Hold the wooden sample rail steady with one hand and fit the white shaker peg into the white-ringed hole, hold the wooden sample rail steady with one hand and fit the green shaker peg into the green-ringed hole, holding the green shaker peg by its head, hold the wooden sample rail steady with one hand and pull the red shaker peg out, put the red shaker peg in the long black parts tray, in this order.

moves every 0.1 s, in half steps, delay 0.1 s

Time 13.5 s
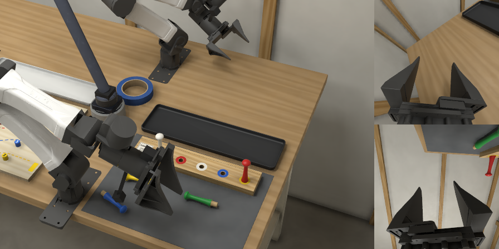C543 R492748443587538469522526594075 L537750595569546444428546449075

hold
R501498503504500502500 L499500497503502499500
R500496504508502502497 L498500495508506497495
R500496509517504506500 L497502487514512494500
R499492515526504511496 L496500480521520490495
R500492518531506513500 L496498476524524487500
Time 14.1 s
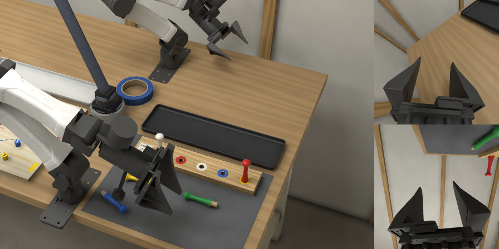C543 R492748444585543470523520595069 L536750593567547443426550454065

R498492521535510515500 L495496473528528485496
R497494521537512516500 L494498472528530485500
R495494520536514518496 L494498472529532483496
R496496522534514517500 L494500472529532483500
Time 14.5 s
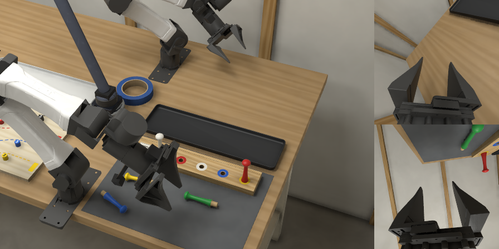C543 R491748448578557476528502596065 L535750588561550439426563477057

R495496520534514517497 L492500471526532484496
R495496520534516517500 L494500472524530483500
R496494522536516518500 L495498473525532481496
R494494522533518519500 L496498471524532478500
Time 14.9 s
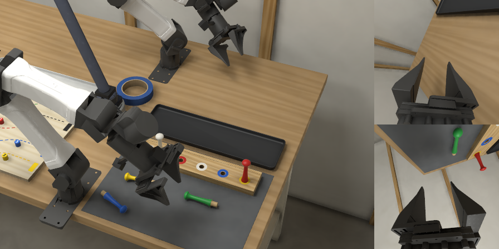C543 R490748452569570483538485591062 L533751582554554435431572502049

R495494520532518520496 L497496474524532478496
R495496520531520520500 L495498473522532478500
R497496521531520520497 L498498472522532478496
R495496520531522520500 L496498471521532479500
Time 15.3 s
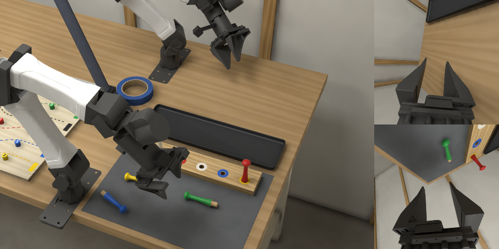C543 R489748456558581490552473581055 L531751577547556432444579526041

R497494521530522521500 L498496472520534477496
R497494521530522521500 L498496472520534477500
R497494521527522522496 L498498472519532476496
R494496522527524522500 L498498472519532476500
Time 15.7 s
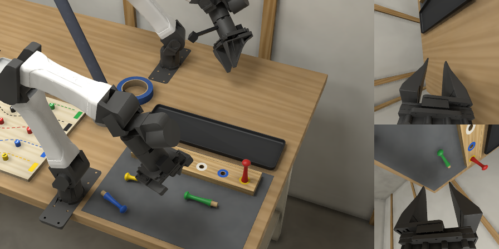C543 R488748459547588498564468569055 L530751572540558430459580543037

R494496522526524524497 L497498474517532475495
R496496522526524524500 L498496472517534475500
R497494521523524525500 L498496472515534474496
R497494523523524525500 L499496470515532474500
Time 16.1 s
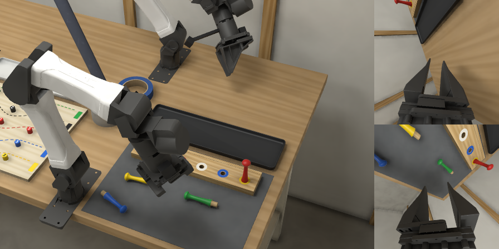C543 R486748463531595508580469551048 L528752566533561428484579559024

R497494523523524527496 L499496470516532472496
R497494525521524526500 L499496470516534472500
R495494529521524526500 L499496470514534471496
R492494539522524524500 L499496470511532472500
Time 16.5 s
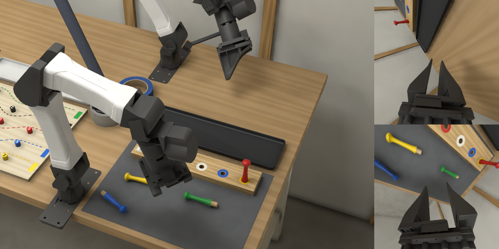C543 R485747467517597517591478534044 L526752561526563427510574567016

R486494551524524523500 L497496470511532472496
R482490565528524520500 L498496468511532472500
R479488574530524517500 L498496468510532471497
R475488582531524518500 L500496469510532471500
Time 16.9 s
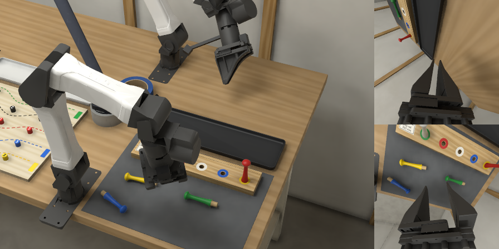C543 R483746477508595530598487516044 L524752556521564426535565567008

R476486584531522520500 L501496467510532471500
R479494579527518518500 L499496466509532469500
R485506571522514515500 L497496465509532469492
R489516555515508510500 L495496460508534470500
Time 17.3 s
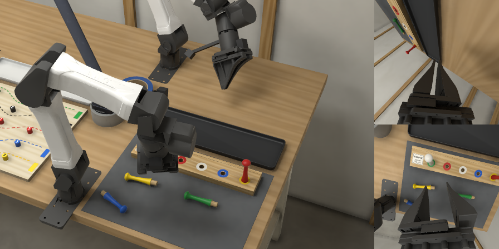C543 R480745491503589546600496502044 L522753550517565426558554561000

R493518537509504504500 L495496451509534473500
R497514521 L490498435511534474500
L483500418514534476500
L478502404516534477500
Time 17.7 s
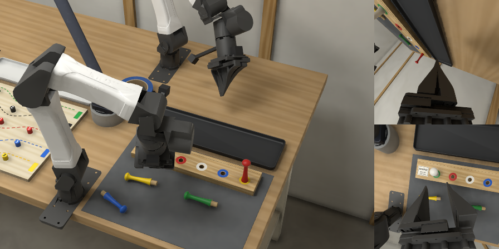C543 R479748497501587550600500499044 L520753541511568428578539549000

L476506399519532476500
L474508394519530476500
L470510389520528474500
L467512386520526474500
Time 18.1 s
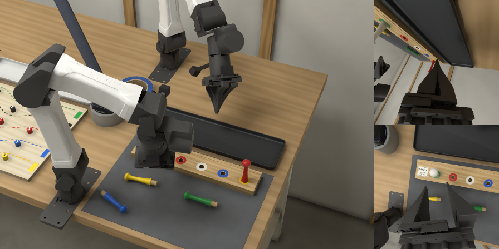C543 R479748497501587550600500499044 L515754522508574434591522535000

L465516385519524471500
L471522396514520476500
L478532413510516480500
L489536441508510488500
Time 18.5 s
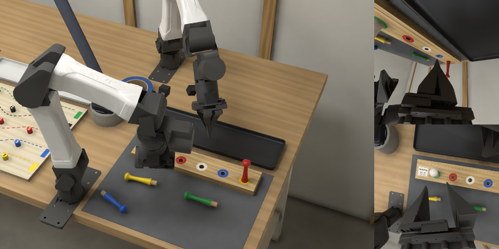C543 R479748497501587550600500499044 L509757502512578439597504524000

L495536469
L499524484
L501512489
hold
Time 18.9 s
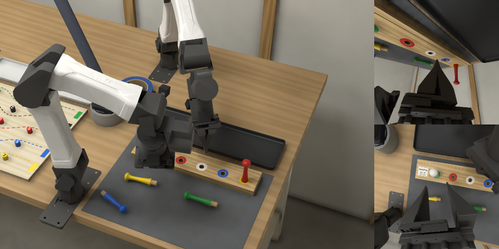C543 R479748497501587550600500499044 L508762497512580441598500521000

hold
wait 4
R505520512504500497500 L492520485496494504500
R510540521504500496500 L487534476492488512500
R506556529505498498500 L488540483
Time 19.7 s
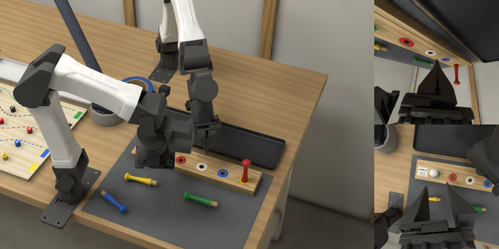C543 R479750498502586550600498499044 L508763495512578439597503523000

R499560533504496500500 L490540497502496505500
R491558531504496504500 L491538509505500503500
R489550528 L492540516510500503500
R489540523502498505500 L489546530516500503500
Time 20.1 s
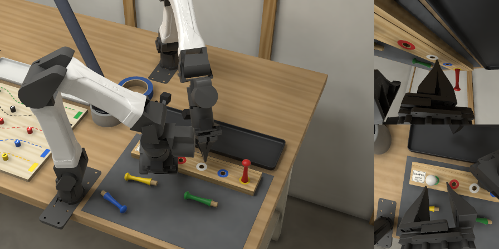C543 R479760503501586552600498501044 L507767494512578439596506527000

R489530522 L486556547525500503500
R490522515 L483584576539500506500
R492516512503500504460 L476614608555500511500
R495512506503500504460 L470638637569500514500
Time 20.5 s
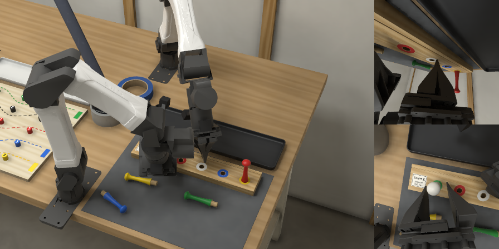C543 R478765506500586552600499502042 L507768495512579440596505527000

R496506504503500504469 L464658659579500517500
R496504504 L464660663579498517500
hold
hold
R502486510507500499500 L466658664
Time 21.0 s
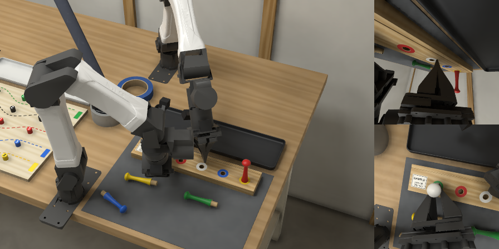C543 R478765506499585552600499502012 L507769495512579441596505527000

R507470517513500495500
R512460521517500493500
R514452527521500493500
R514446529522500491500
R516440530525500490500
R518440527
R520444523523500489500
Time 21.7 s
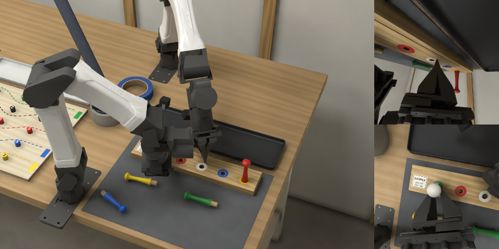C543 R478763506499585553600500501012 L507769495512579441596505527000

R515452523519500489500
R513458524516498490500
R514462518515498492500
R512468512512500493500
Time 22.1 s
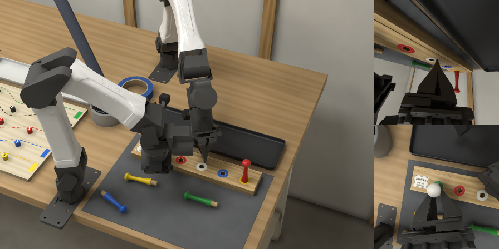C543 R478761506500585553600499502012 L507769495512579440596505527000

R510468512510500494500
R507472512
hold
hold
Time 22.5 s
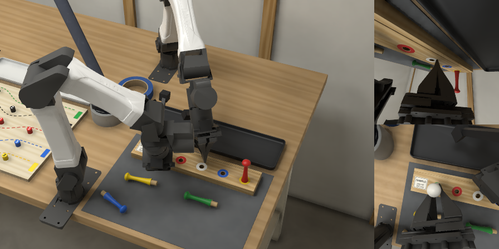C543 R479759507502584555600497501012 L507769495512579440596505527000

R502484510505498498500
R503484508
hold
hold
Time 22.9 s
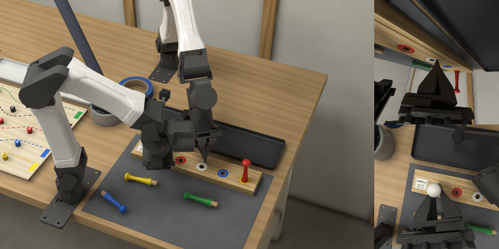C543 R479758507501584555600497502012 L507769495512579440596505527000

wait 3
R504486502504500497500 L472634638569500514500
R504482497 L477612614557500510500
R504480496504500497500 L481590589546500507500
R507480490502502496500 L489568568535498506500
R508482479 L491548549525500503500
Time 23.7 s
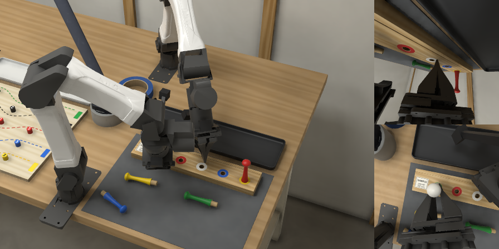C543 R479757506502584555600497501012 L507768495513579439596505527000

R507486468501502498500 L491528531517500502500
R506488461 L497508516507500499500
R507492454500500500500 L499490502501500498500
R519496438499502502500 L498482504
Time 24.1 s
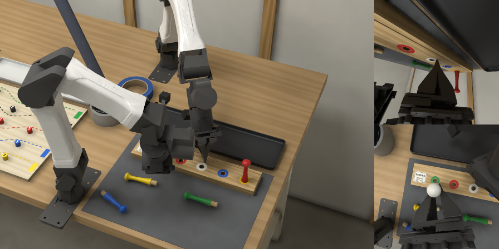C543 R480756500503584555600497500012 L507768494513578439596505527000

R536498422499504502500 L492474512
R564496429500506500500 L473462527503504499500
R583496454 L452454539502510501500
R595498493501504498500 L428456551502516501500
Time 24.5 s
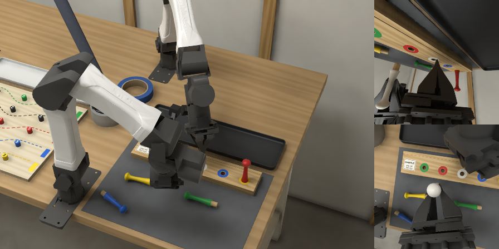C543 R490755488504584555600497497012 L503763498511580440597505524000

R593500528 L414472556502522501500
R579508548 L421494543501520503500
R561516548503500499500 L442514527499516502500
R535522533502502501500 L468528511502510501500
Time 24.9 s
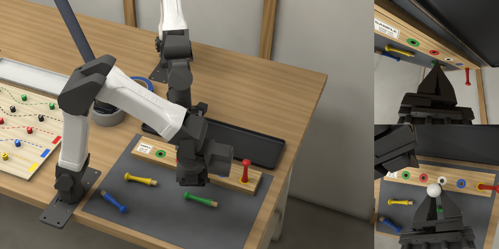C543 R504756493505584555600497496012 L490761505503580440599506513000

R515520519504502502500 L483530503
R507512508 L491520496
hold
R499508506 L494518504
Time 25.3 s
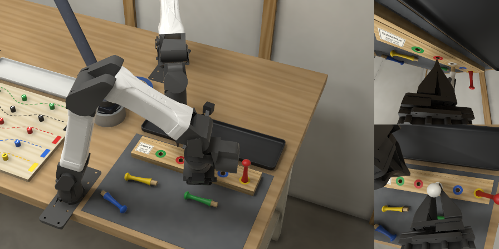C543 R506758495505583555600496495012 L489763505503579439599506512000

hold
hold
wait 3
R497512501498500504500 L491524500504502502500
R496518498496500504500 L491534500
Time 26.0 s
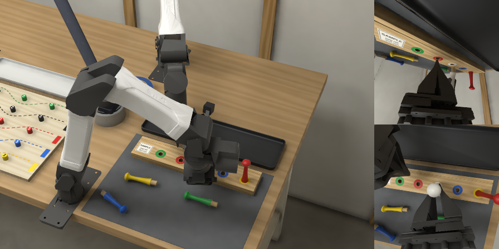C543 R506758495506584555600496496012 L489764505503579439599506512000

R495522497493500505500 L491538505505502503500
R494522499495500506500 L492534512508500502500
R495518502495500506500 L493532519511500501500
R496516500 L496536527515500501500
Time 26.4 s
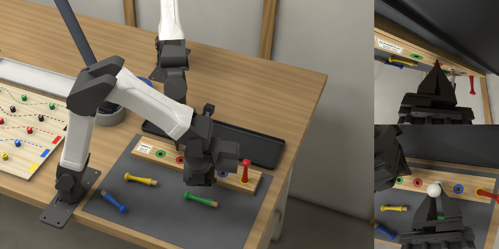C543 R506760494504585552600498496012 L488768505502580440599506512000

L495550542521500502500
L495566560530500502500
L492580574539500502500
R497510501 L491592587544502502500
L493594590546500502500
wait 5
R498504499500500500500
R501500498501502498500
R501498498
R500500500501500498500
R500504500
R500508500502500501500
R498512499
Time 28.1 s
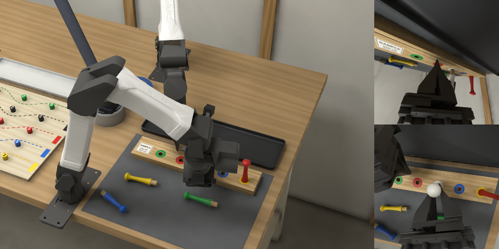C543 R506761494504586551600498495012 L488768506502581441599506512000

R498514499499500502500
R497518496
R496520494496500503500
R495526493496500504500
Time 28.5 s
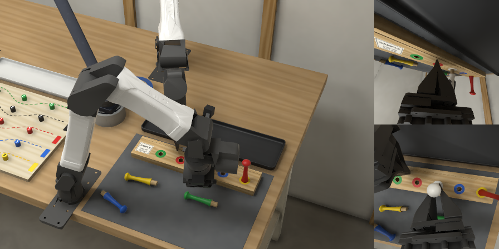C543 R506762494504586551600498495012 L488768506502581441599506512000

R494530490493500505500
R494530490
hold
R494524490
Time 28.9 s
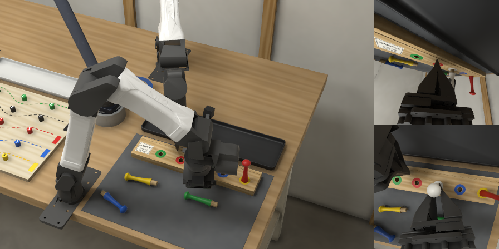C543 R506763494504586551600498496012 L488768506502581441599506512000

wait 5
R492536485489500508500
R490548479487500509500
R486552478484498510500
R485552477
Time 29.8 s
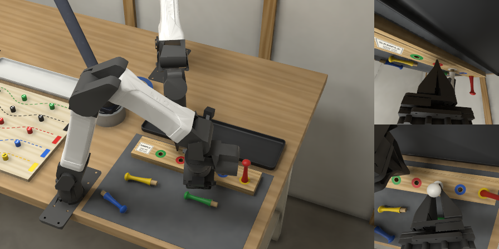C543 R506764494503586551600499496012 L488768506502581441599506512000

R482558473481498511500
R479564470479498512500
R478568467478500514500
R476574463476500517500
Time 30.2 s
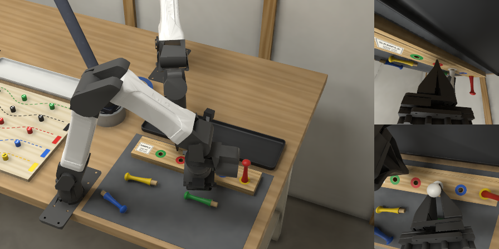C543 R506765494503586551600498496012 L488768506502581441599506512000

R474574467474500516500
R472574471471498517500
R469576472471496519500
R467578468
R469576463
R472574457471498519500
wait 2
R483542476481498511500
R494514490492498503532
R498500495496500500500
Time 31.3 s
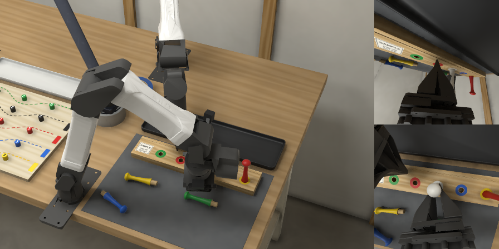C543 R506766494503586551600499496012 L488768506502581441599506512000

R504492497499500497500
R504490497
hold
hold
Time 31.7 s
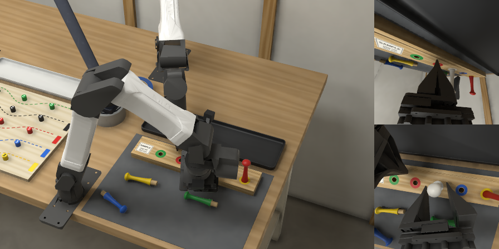C543 R506765494503585552600499496044 L488768506502581441599506512000

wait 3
R503482490
R503470481
R502454470496500496500
R498444459495500493500
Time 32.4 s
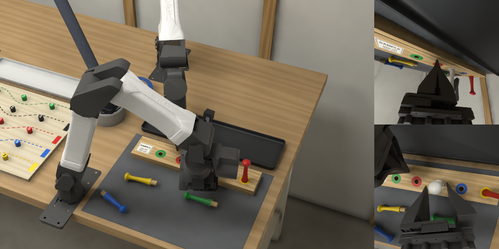C543 R505763493503585552600499496044 L488768506503581441599506512000

R484450446489494490500
R468466433486486488500
R453490423480480486500
R443504416476476481500
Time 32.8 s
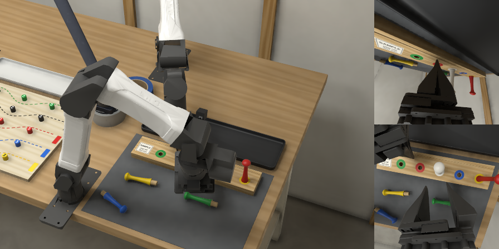C543 R500757481505589545600493503044 L488768506503581441599506512000

R441512422473472482500
R446516433472470484500
R464514460474468485500
R479510483474468485500
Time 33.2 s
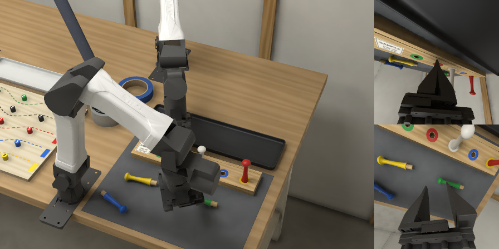C543 R491759469507595531596485524044 L488768506502581441599506512000

R489506495475470483500
R493506501475470483500
R496506504473468482500
R497506505473468482500
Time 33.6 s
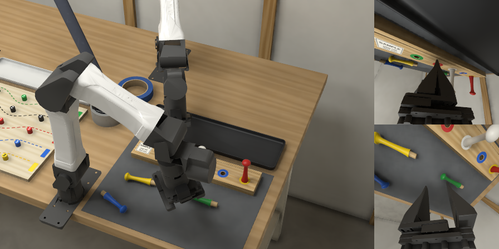C543 R490761468512598517588481545044 L488768506503581441599506512000

R497504505473470482500
R496504503473470482500
R498504504475470483500
R498504504475470483500
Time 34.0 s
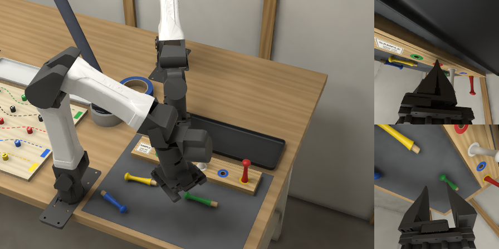C543 R489761469520598504575482563044 L488768506503581441599506512000

R497504505474470480500
R497504505474470480500
R497504505474470480500
R499504506474470480500
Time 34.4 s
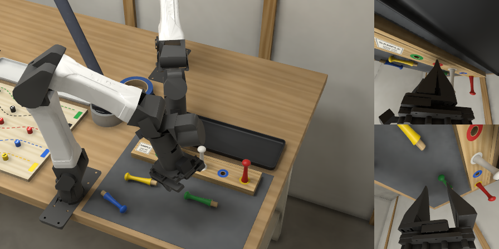C543 R489762470531595493560486579044 L488768506503581441599506512000

R499506506474470480500
R499506506472472480500
R499506506472474480500
R500506504474474480500
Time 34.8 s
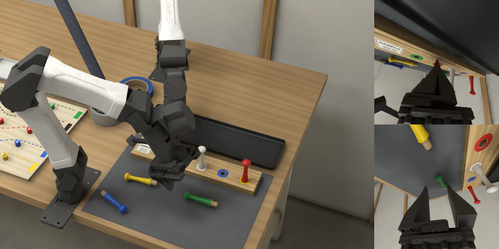C543 R489763472545588485543494590044 L488768506503581441599505512000

R505512503479478483500
R510520498482484487500
R512526495488490492500
R510526494495496497500
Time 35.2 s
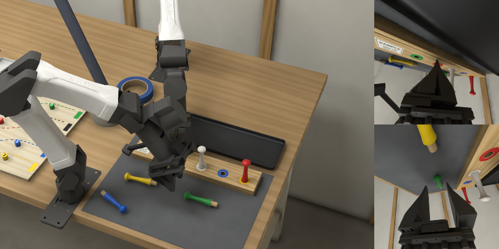C543 R491766472554582481533501594044 L488768506503581441599505512000

R507520495497498501500
hold
hold
hold
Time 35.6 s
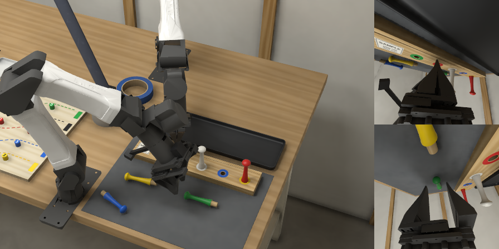C543 R492768471554582481532501595044 L488768506503581441599505512000

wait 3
R516512495498498499500
R531516491500498496500
R534524490
R525526490500500500500
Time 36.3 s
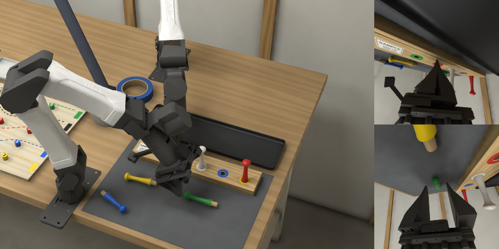C543 R496770470555581481532501595044 L488768506503581441599505512000

R513528491500500504500
R504528493499500506500
R503522495
R504514497
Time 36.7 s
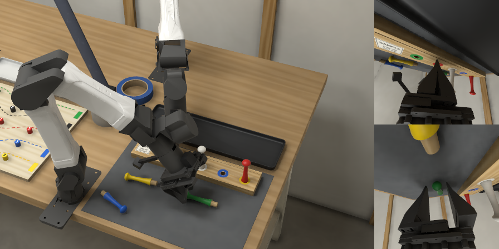C543 R497774469553582480532502595044 L488768506503581441599505512000

hold
R496510498
R496510498501500503460
R496510498501500503460
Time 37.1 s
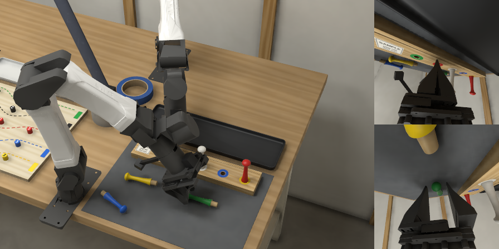C543 R498775469554582480532502595037 L488768506503581441599505512000

R496508498501500503463
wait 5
R501488498500500500500 L497564561531500500500
R502472501503500499500 L502534532518500500500
R501454507508502502500 L503510513507500499500
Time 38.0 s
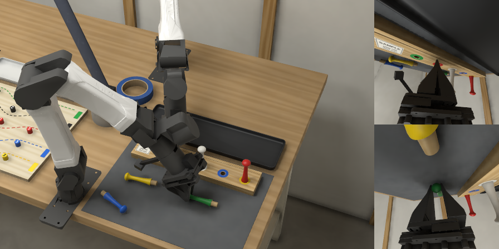C543 R498774469553583480532502595021 L488768506503580441599505512000

R500446513515506505500 L500490496496502498500
R495452524522510511500 L501480498
R487464531529512519500 L496474504
R482472536531514522500 L486464515496504498500
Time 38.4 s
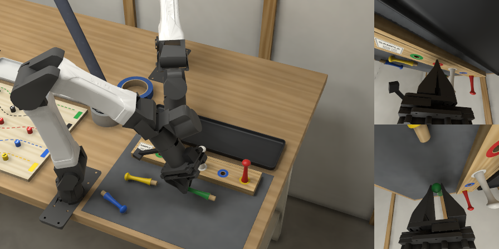C543 R496767472546588487536495593021 L488768506503580441599505512000

R482474536533514523500 L471454523492508498500
R481476538532516525500 L447456530485514499500
R481476535532518525500 L432468538480518499500
R482476536531518527500 L423480542478522500500
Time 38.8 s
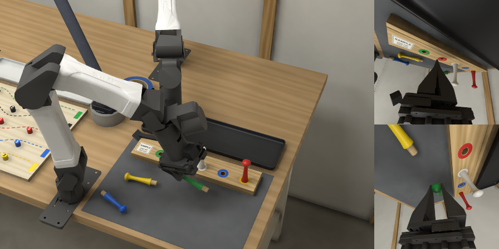C543 R492763479532595503546482587021 L482760510499576435600506506000

R483474534530520526500 L427490540479522503500
R485474535530520526500 L442508527483518503500
R485474535530520526500 L462526510490512502500
R483472534529522528500 L476532499
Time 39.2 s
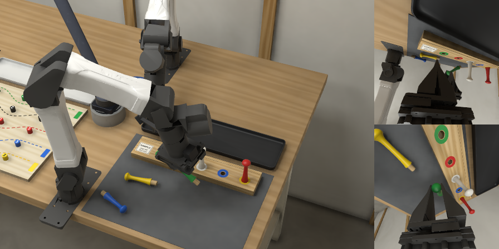C543 R488759486518597518559475577021 L470760515490568428600507493000

R483472534526522528500 L487528496500504500500
R485472535526522528500 L492522498
R486472533526522528500
R487472531526522528500
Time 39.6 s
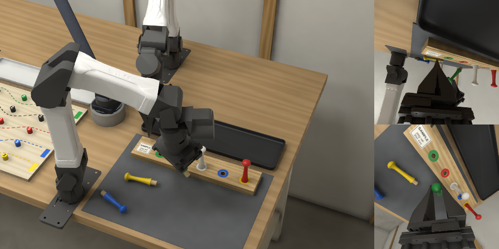C543 R484754492504594533573475564021 L469763514489567427599507492000

R489472532526522528500
R491472531526522528500
R492474530526522528500
R492478525528522529500
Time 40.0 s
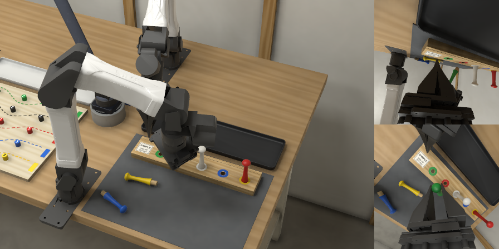C543 R481750498492587548584480550021 L469763515489567427599507492000

R492482521529520528500
R491486518531520528500
R489488517530522530500
R488490519531522531500
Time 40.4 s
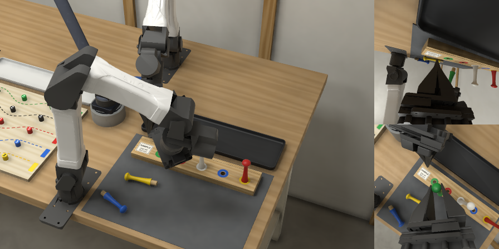C543 R480747502486575564592486536021 L469763515489567427599507492000

R492490516531522528500
R496498513526518524500
R499508511520516519500
R498516508513510513500
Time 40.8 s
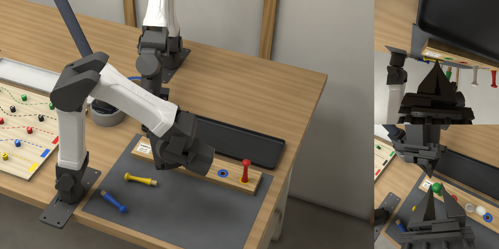C543 R479746504484561577597495524021 L469763515489567427599507492000

R500518504
hold
R502506501
hold
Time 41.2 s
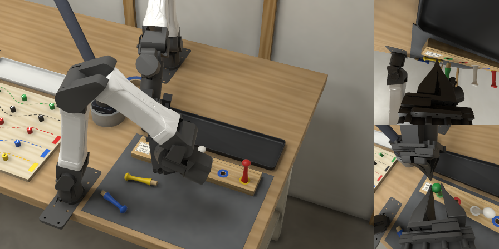C543 R479748505484558580598498521021 L469763515489567427599507492000

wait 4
R497506505499500502500 L497520501500500500500
R493510510496498503500 L498528499500498500500
R493512510496498504500 L497534505503498499500
R495514506497498505500 L498534513507498499500
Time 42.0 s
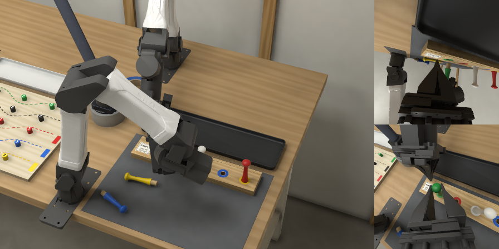C543 R478749506483559579598499522021 L469765514490567426599507492000

R496514503498500504500 L501536521512500499500
R497514501 L502538528517500497500
R496514500 L504556546524500496500
R497512501 L509576567536500495500
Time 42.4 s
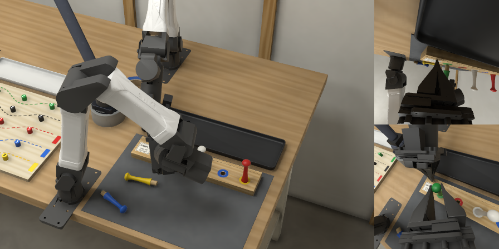C543 R478750506483559579598500522021 L469767515490568427599507492000

R495514502 L512590584543500494500
R497514501 L511602599550500493500
R496516498497498501500 L512604602551500492500
R497520496
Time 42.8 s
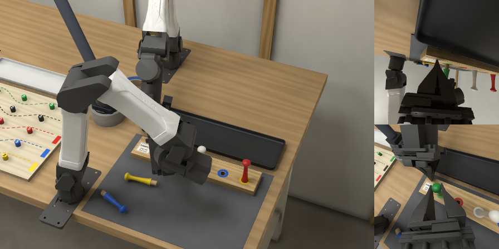C543 R478751506483559579598500522021 L468768515490568428599507492000

R495524497495498502500 L515604601
R495528497493496501500
hold
hold
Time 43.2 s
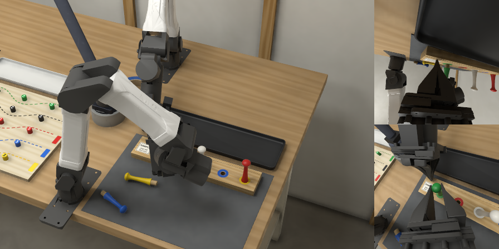C543 R478752506483559579598500522021 L468768515490568428599507492000

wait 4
R495540488487494498500
R493554483480492495500
R493564479478490496500
R493568474476490495500
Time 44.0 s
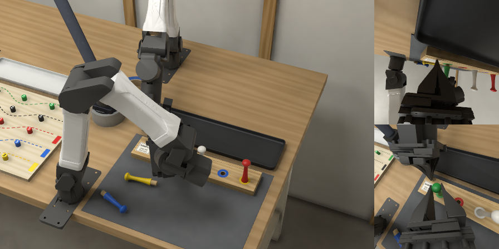C543 R478754506483560578598499522021 L468768515490568428599507492000

R494572472473490496500
R493574470
R492574471470488497500
R490576475468486497500
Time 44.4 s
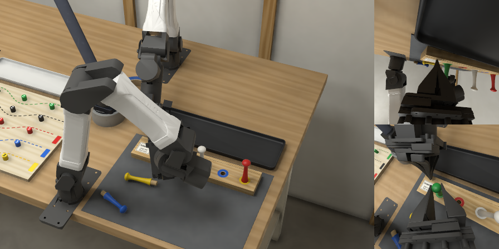C543 R478755506483560578598499521021 L468768515490568428599507492000

R487576476467486495500
hold
R491574469
R495574464
R497574465
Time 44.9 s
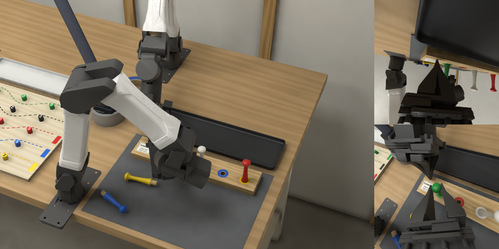C543 R478755506483560578598499521021 L468768515490568428599507492000

hold
hold
R494546481479492497500
R494520495491498500523
R499504497496500498500
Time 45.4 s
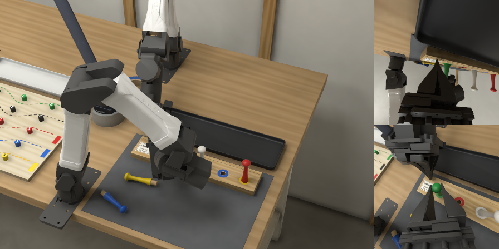C543 R478755506483560578598500521021 L468768515490568428599507492000

R505496498500502496500
R507494499
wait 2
R506486492 L511572568537500494500
R507476486498500495500 L508540538521500495500
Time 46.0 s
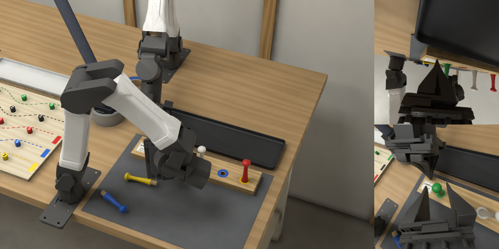C543 R478754506483559579598501520044 L469767515490568428599507492000

R516464472495498491500 L502514514508500497500
R527460460494498486500 L502490496498500499500
R544468446491496478500 L503480499496500498500
R560482438488494470500 L505472503499500497500
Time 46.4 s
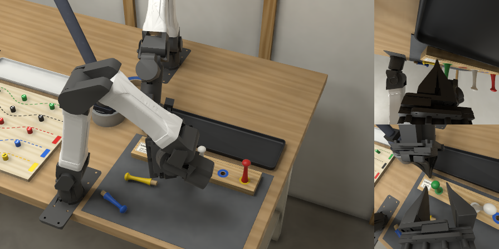C543 R482749501486561578598495521044 L469767515490568427599507492000

R569494432486490466500 L526460502504500497500
R572500431484488465500 L549450491508500497500
R564502438483486467500 L585458477515500496500
R556502450484482470500 L604474469520502496500
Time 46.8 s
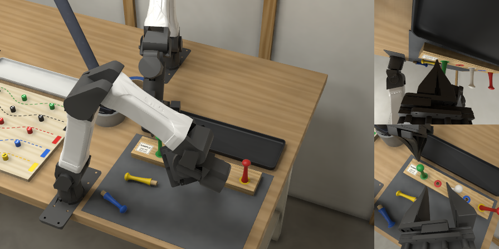C543 R494747489497570571593476528044 L475762515491572431600505493000

R537502469486482475500 L590492466521502497500
R525504486487484480500 L562502468521502499500
R517504493490484484500 L545504471517502502500
R520504496489482481500 L536504467515502501500
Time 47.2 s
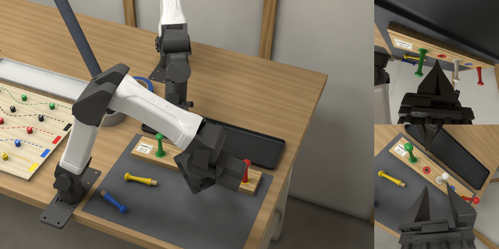C543 R501747484501576565585465540044 L490760509492580440600504492000

R522504495487478476500 L527514458513500500500
R525506494485474472500 L516526450512500499500
R526504493483472471500 L509532460
R526504493481472471500 L507532477
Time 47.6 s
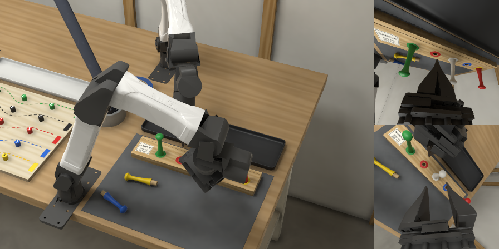C543 R504747483504581559572457554044 L493763501492584446600505492000

R526502493481472471500
R528500494482470469500 L504510491
R529494494480470468500
R529492494481472466500
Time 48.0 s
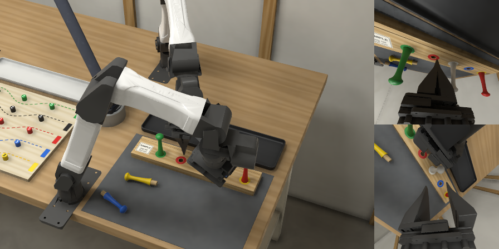C543 R508747482509585551553452570044 L493765500492585447600505492000

R528488494479472465500
R528482494479472465500
R529480494477472464500
R529482494479472465500
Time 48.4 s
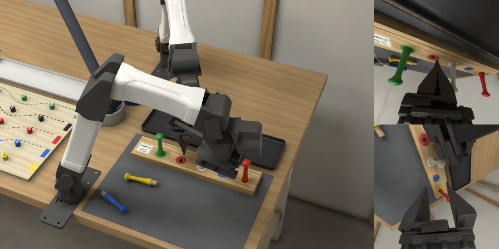C543 R512748481516589543531454583044 L493765500492585447600505492000

R529486494479470465500
R527490495478470467500
R524492496477472469500
R521496497478474471500
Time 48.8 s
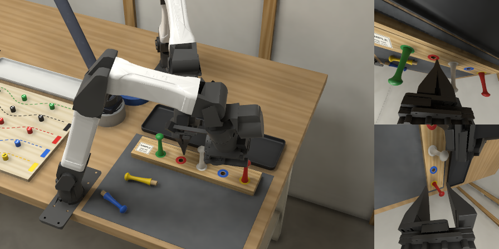C543 R517747480526590535507462592044 L493765500492585447600505492000

R521496495478474471500
R523496494478474471500
R523494494477474471500
R524494496477474471500
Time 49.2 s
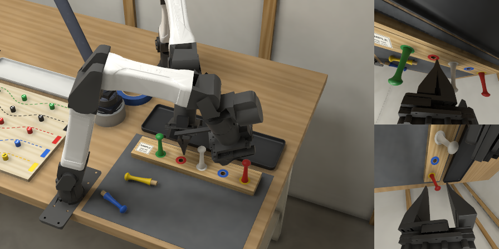C543 R521747479536589528486475596044 L493765500492585447600505492000

R524492496477474471500
R526494497477476471500
R528504498478480476500
R528514503483484480500
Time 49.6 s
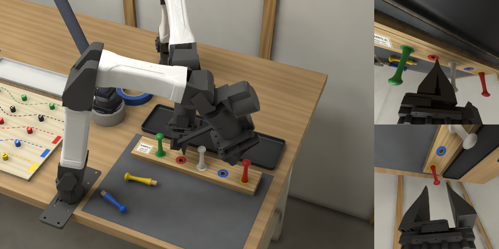C543 R526747478547586522468493595044 L493765500492585447600505492000

R522522504489490490500
R518528504
R512524504
R504522502
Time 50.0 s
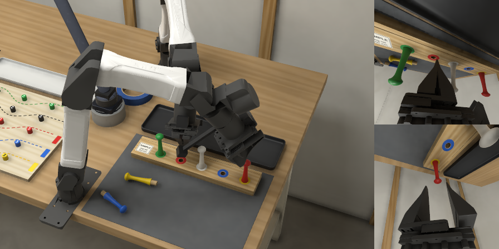C543 R530749479551584520463501593044 L493765500492585447600505492000

R499518502498498504500
hold
hold
hold
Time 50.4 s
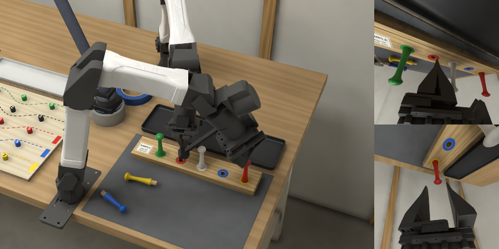C543 R530750479551584520463501593044 L493765500492585447600505492000

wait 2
R507522504499500502500 L500514496
R514530507 L497524496500500500500
R517534511502502501500 L498532504504500500500
R515534510 L497536514509500500500
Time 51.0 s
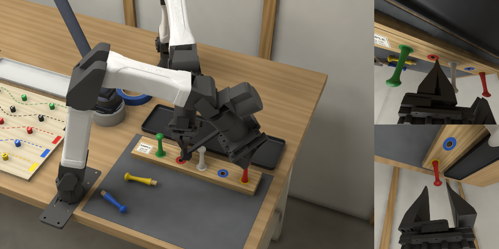C543 R532753480551583520463500593044 L493767499492584447600505492000

R513532509 L496542531518500500500
R512532508 L497552547524500501500
R505530507500500504500 L492578579539498502500
R504528504 L488606610556500503500
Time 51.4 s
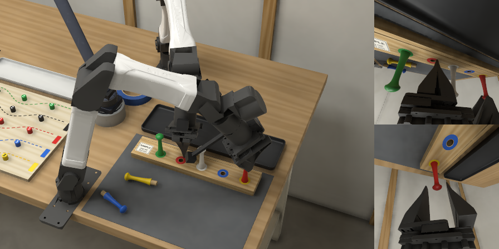C543 R534756481551583520463500593044 L493768500492585448600505492000

R503522504 L486630641570498503500
R503516504499500502500 L484648664580498506500
R503512504 L486650669582498505500
R503512504499500502460 L483650670
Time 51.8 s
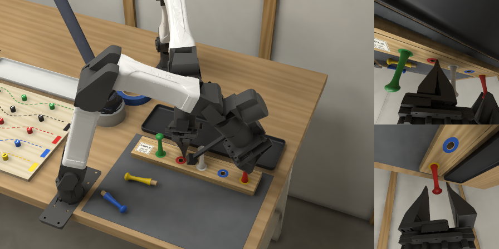C543 R535758481551584520463500593044 L493769501492586450600505492000

R501512503499500502460
R501510503499500502463
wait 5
R513482502503500495500
R522458504504500488500
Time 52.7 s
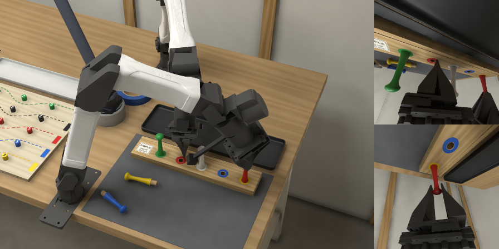C543 R535758481551584520463499593021 L493770501492586450600505492000

R530442512503498484500
R536430513503498479500
R541428507504498478500
R545432500503498477500
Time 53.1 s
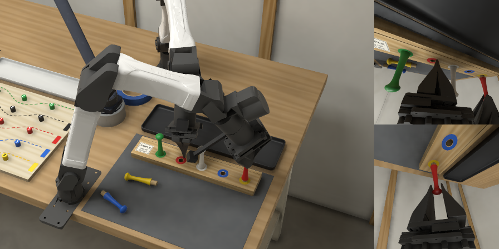C543 R535755481550584521463499593021 L493770501492586450600505492000

R547444505
R539462512502498483500
R520476510
R506480510
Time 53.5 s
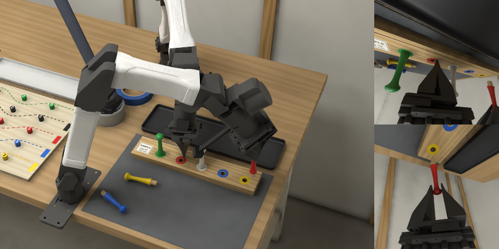C543 R540749482556580521463502593021 L493770501492586450600505492000

R501482503
R501484498
R504486496502500496500
R508490497
R502490501501500498500
R495488506
R489490499498500499500
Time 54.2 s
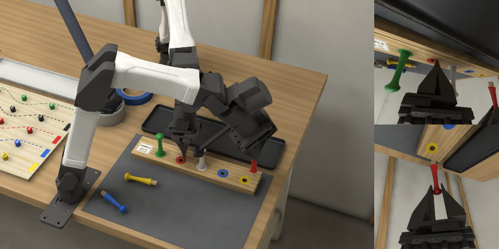C543 R539749482556580521463501593021 L493770501492586450600505492000

R489494490497502501500
R487496494
hold
hold
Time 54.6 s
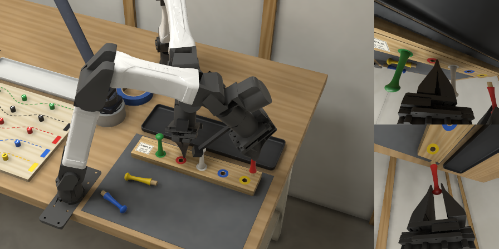C543 R539749481556580520463502593021 L493769500492586449600505492000

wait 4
R493494496 L489624640569498505500
L493604615556498503500
L490588593546500502500
R495494497 L494568571536500500500
L499550553527500500500
L498532535518500500500
L497512519509500500500
L498496504500502500500
L497486505
R497494501 L497478514503500499510
R504496515499502497500 L497468534504496500508
R513498533500506496500 L494456553504494500522
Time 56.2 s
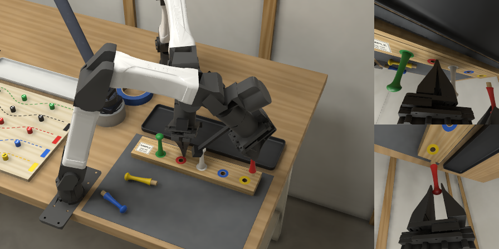C543 R539749482556581520464502593021 L493767502492586450600505493006

R528506565500510491500 L489452573503488499500
R536516589501514489500 L484458592503484499528
R540526600502518487500 L481468607503482499500
R536528598501524485500 L478474612504482500516
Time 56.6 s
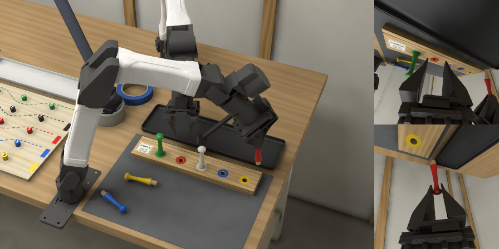C543 R544751496562577516472504596021 L491758517497586450600505502038

R534528590503528481500 L479474615504482500500
R527528580503530479500 L482474614504482500515
R516528559504530478500 L484474610503482499500
R506526537503530479500 L486478605503484499506
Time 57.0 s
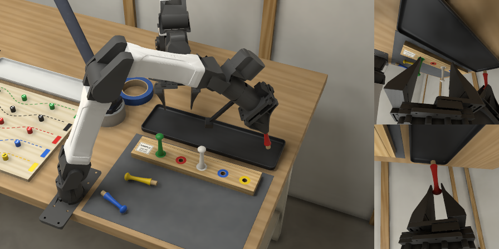C543 R550753511575566504491504599021 L488753537502587451599505513069

R500520518503522484500 L488484583504488500500
R497510505502516487500 L492492561504492500500
R496506500502508492500 L495500533
R497500496
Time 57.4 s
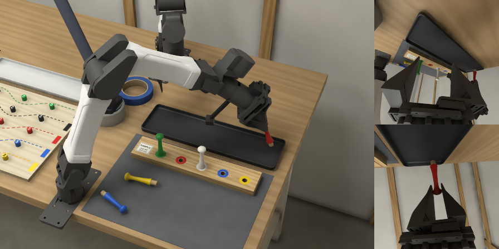C543 R550756512580560497502503600021 L487750548505587452598505519075

L497504510
hold
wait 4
R504492500501502494509
R507496499
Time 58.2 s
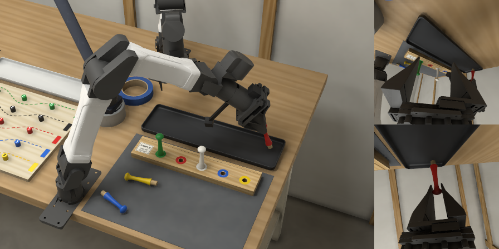C543 R549757513580561497502503600021 L487750548505587452598505518075

R510498498501502494500
R506504501
R488514501500502504500
R467526499500500513500
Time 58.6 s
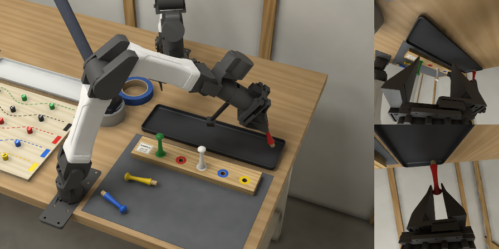C543 R551756513581558497502502600021 L487750548505587452598505518075

R449532499500500522500
R438530503502500528500
R435534506503500530509
R437544505501498534500
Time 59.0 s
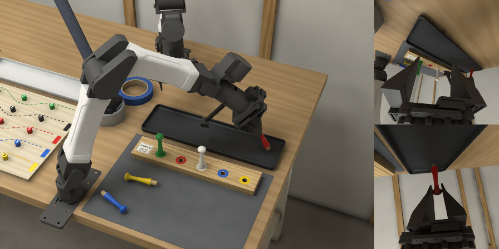C543 R544760513574567497503501600022 L487750548505587452598505518075

R447550503501498534500
R459552502500500531500
R473548505502500528500
R484542501502502523500
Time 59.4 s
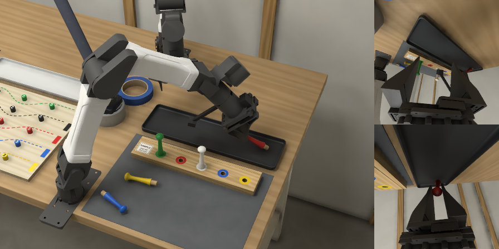C543 R536767513562579498502501600022 L487750548505587452598505518075

R490532502502500519500
R494522499502502514500
R497512496
R500508496502502505500
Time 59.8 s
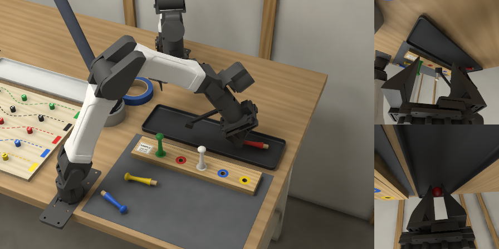C543 R533773513552585498502501600022 L487750548505587452598505518075

hold
R501508498500502504500
hold
hold
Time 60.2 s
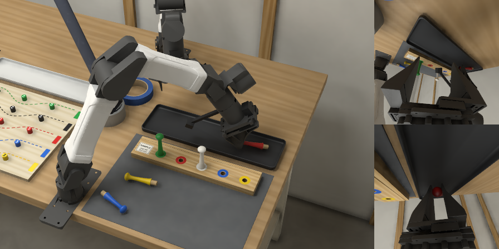C543 R533773513551586498502500600022 L487750548505587452598505518075

R500506496498500504516
hold
R502494496499500502500
R503476499500500500504
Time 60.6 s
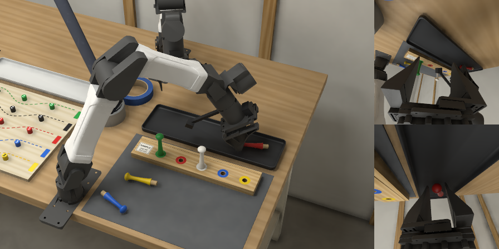C543 R533773513551586498502501600038 L487750548505587452598505518075

R503448499501500498500
R501420498502500496515
R499396497
R497384496503500495514
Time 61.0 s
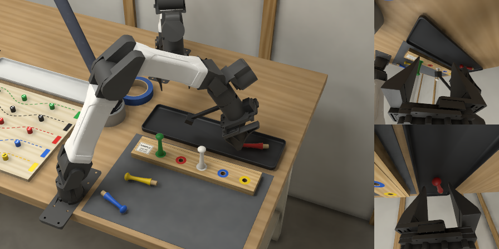C543 R532766513550587498502501600057 L487750548505587452598505518075

R483388494
R470402489502500496504
R463430484
R470454488
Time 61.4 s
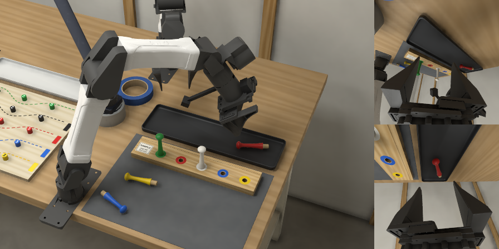C543 R528749511550586498502501600075 L487750548505587452598505518075

R480472495501500498500
hold
hold
hold
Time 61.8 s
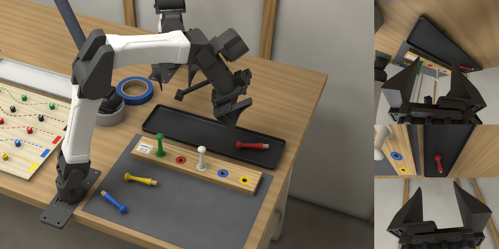C543 R526745511551586499502500600075 L487750548505587452598505518075

hold
hold
hold
hold
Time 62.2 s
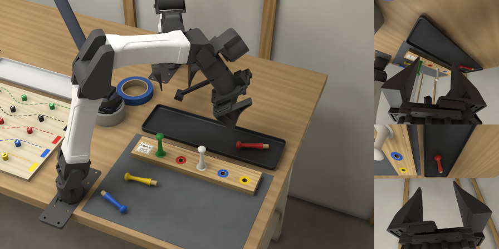C543 R526745511551586499502500600075 L487750548505587452598505518075

hold
hold
hold
hold
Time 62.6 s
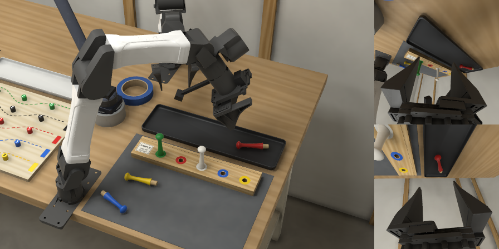C543 R526745511551586499502500600075 L487750548505587452598505518075

done
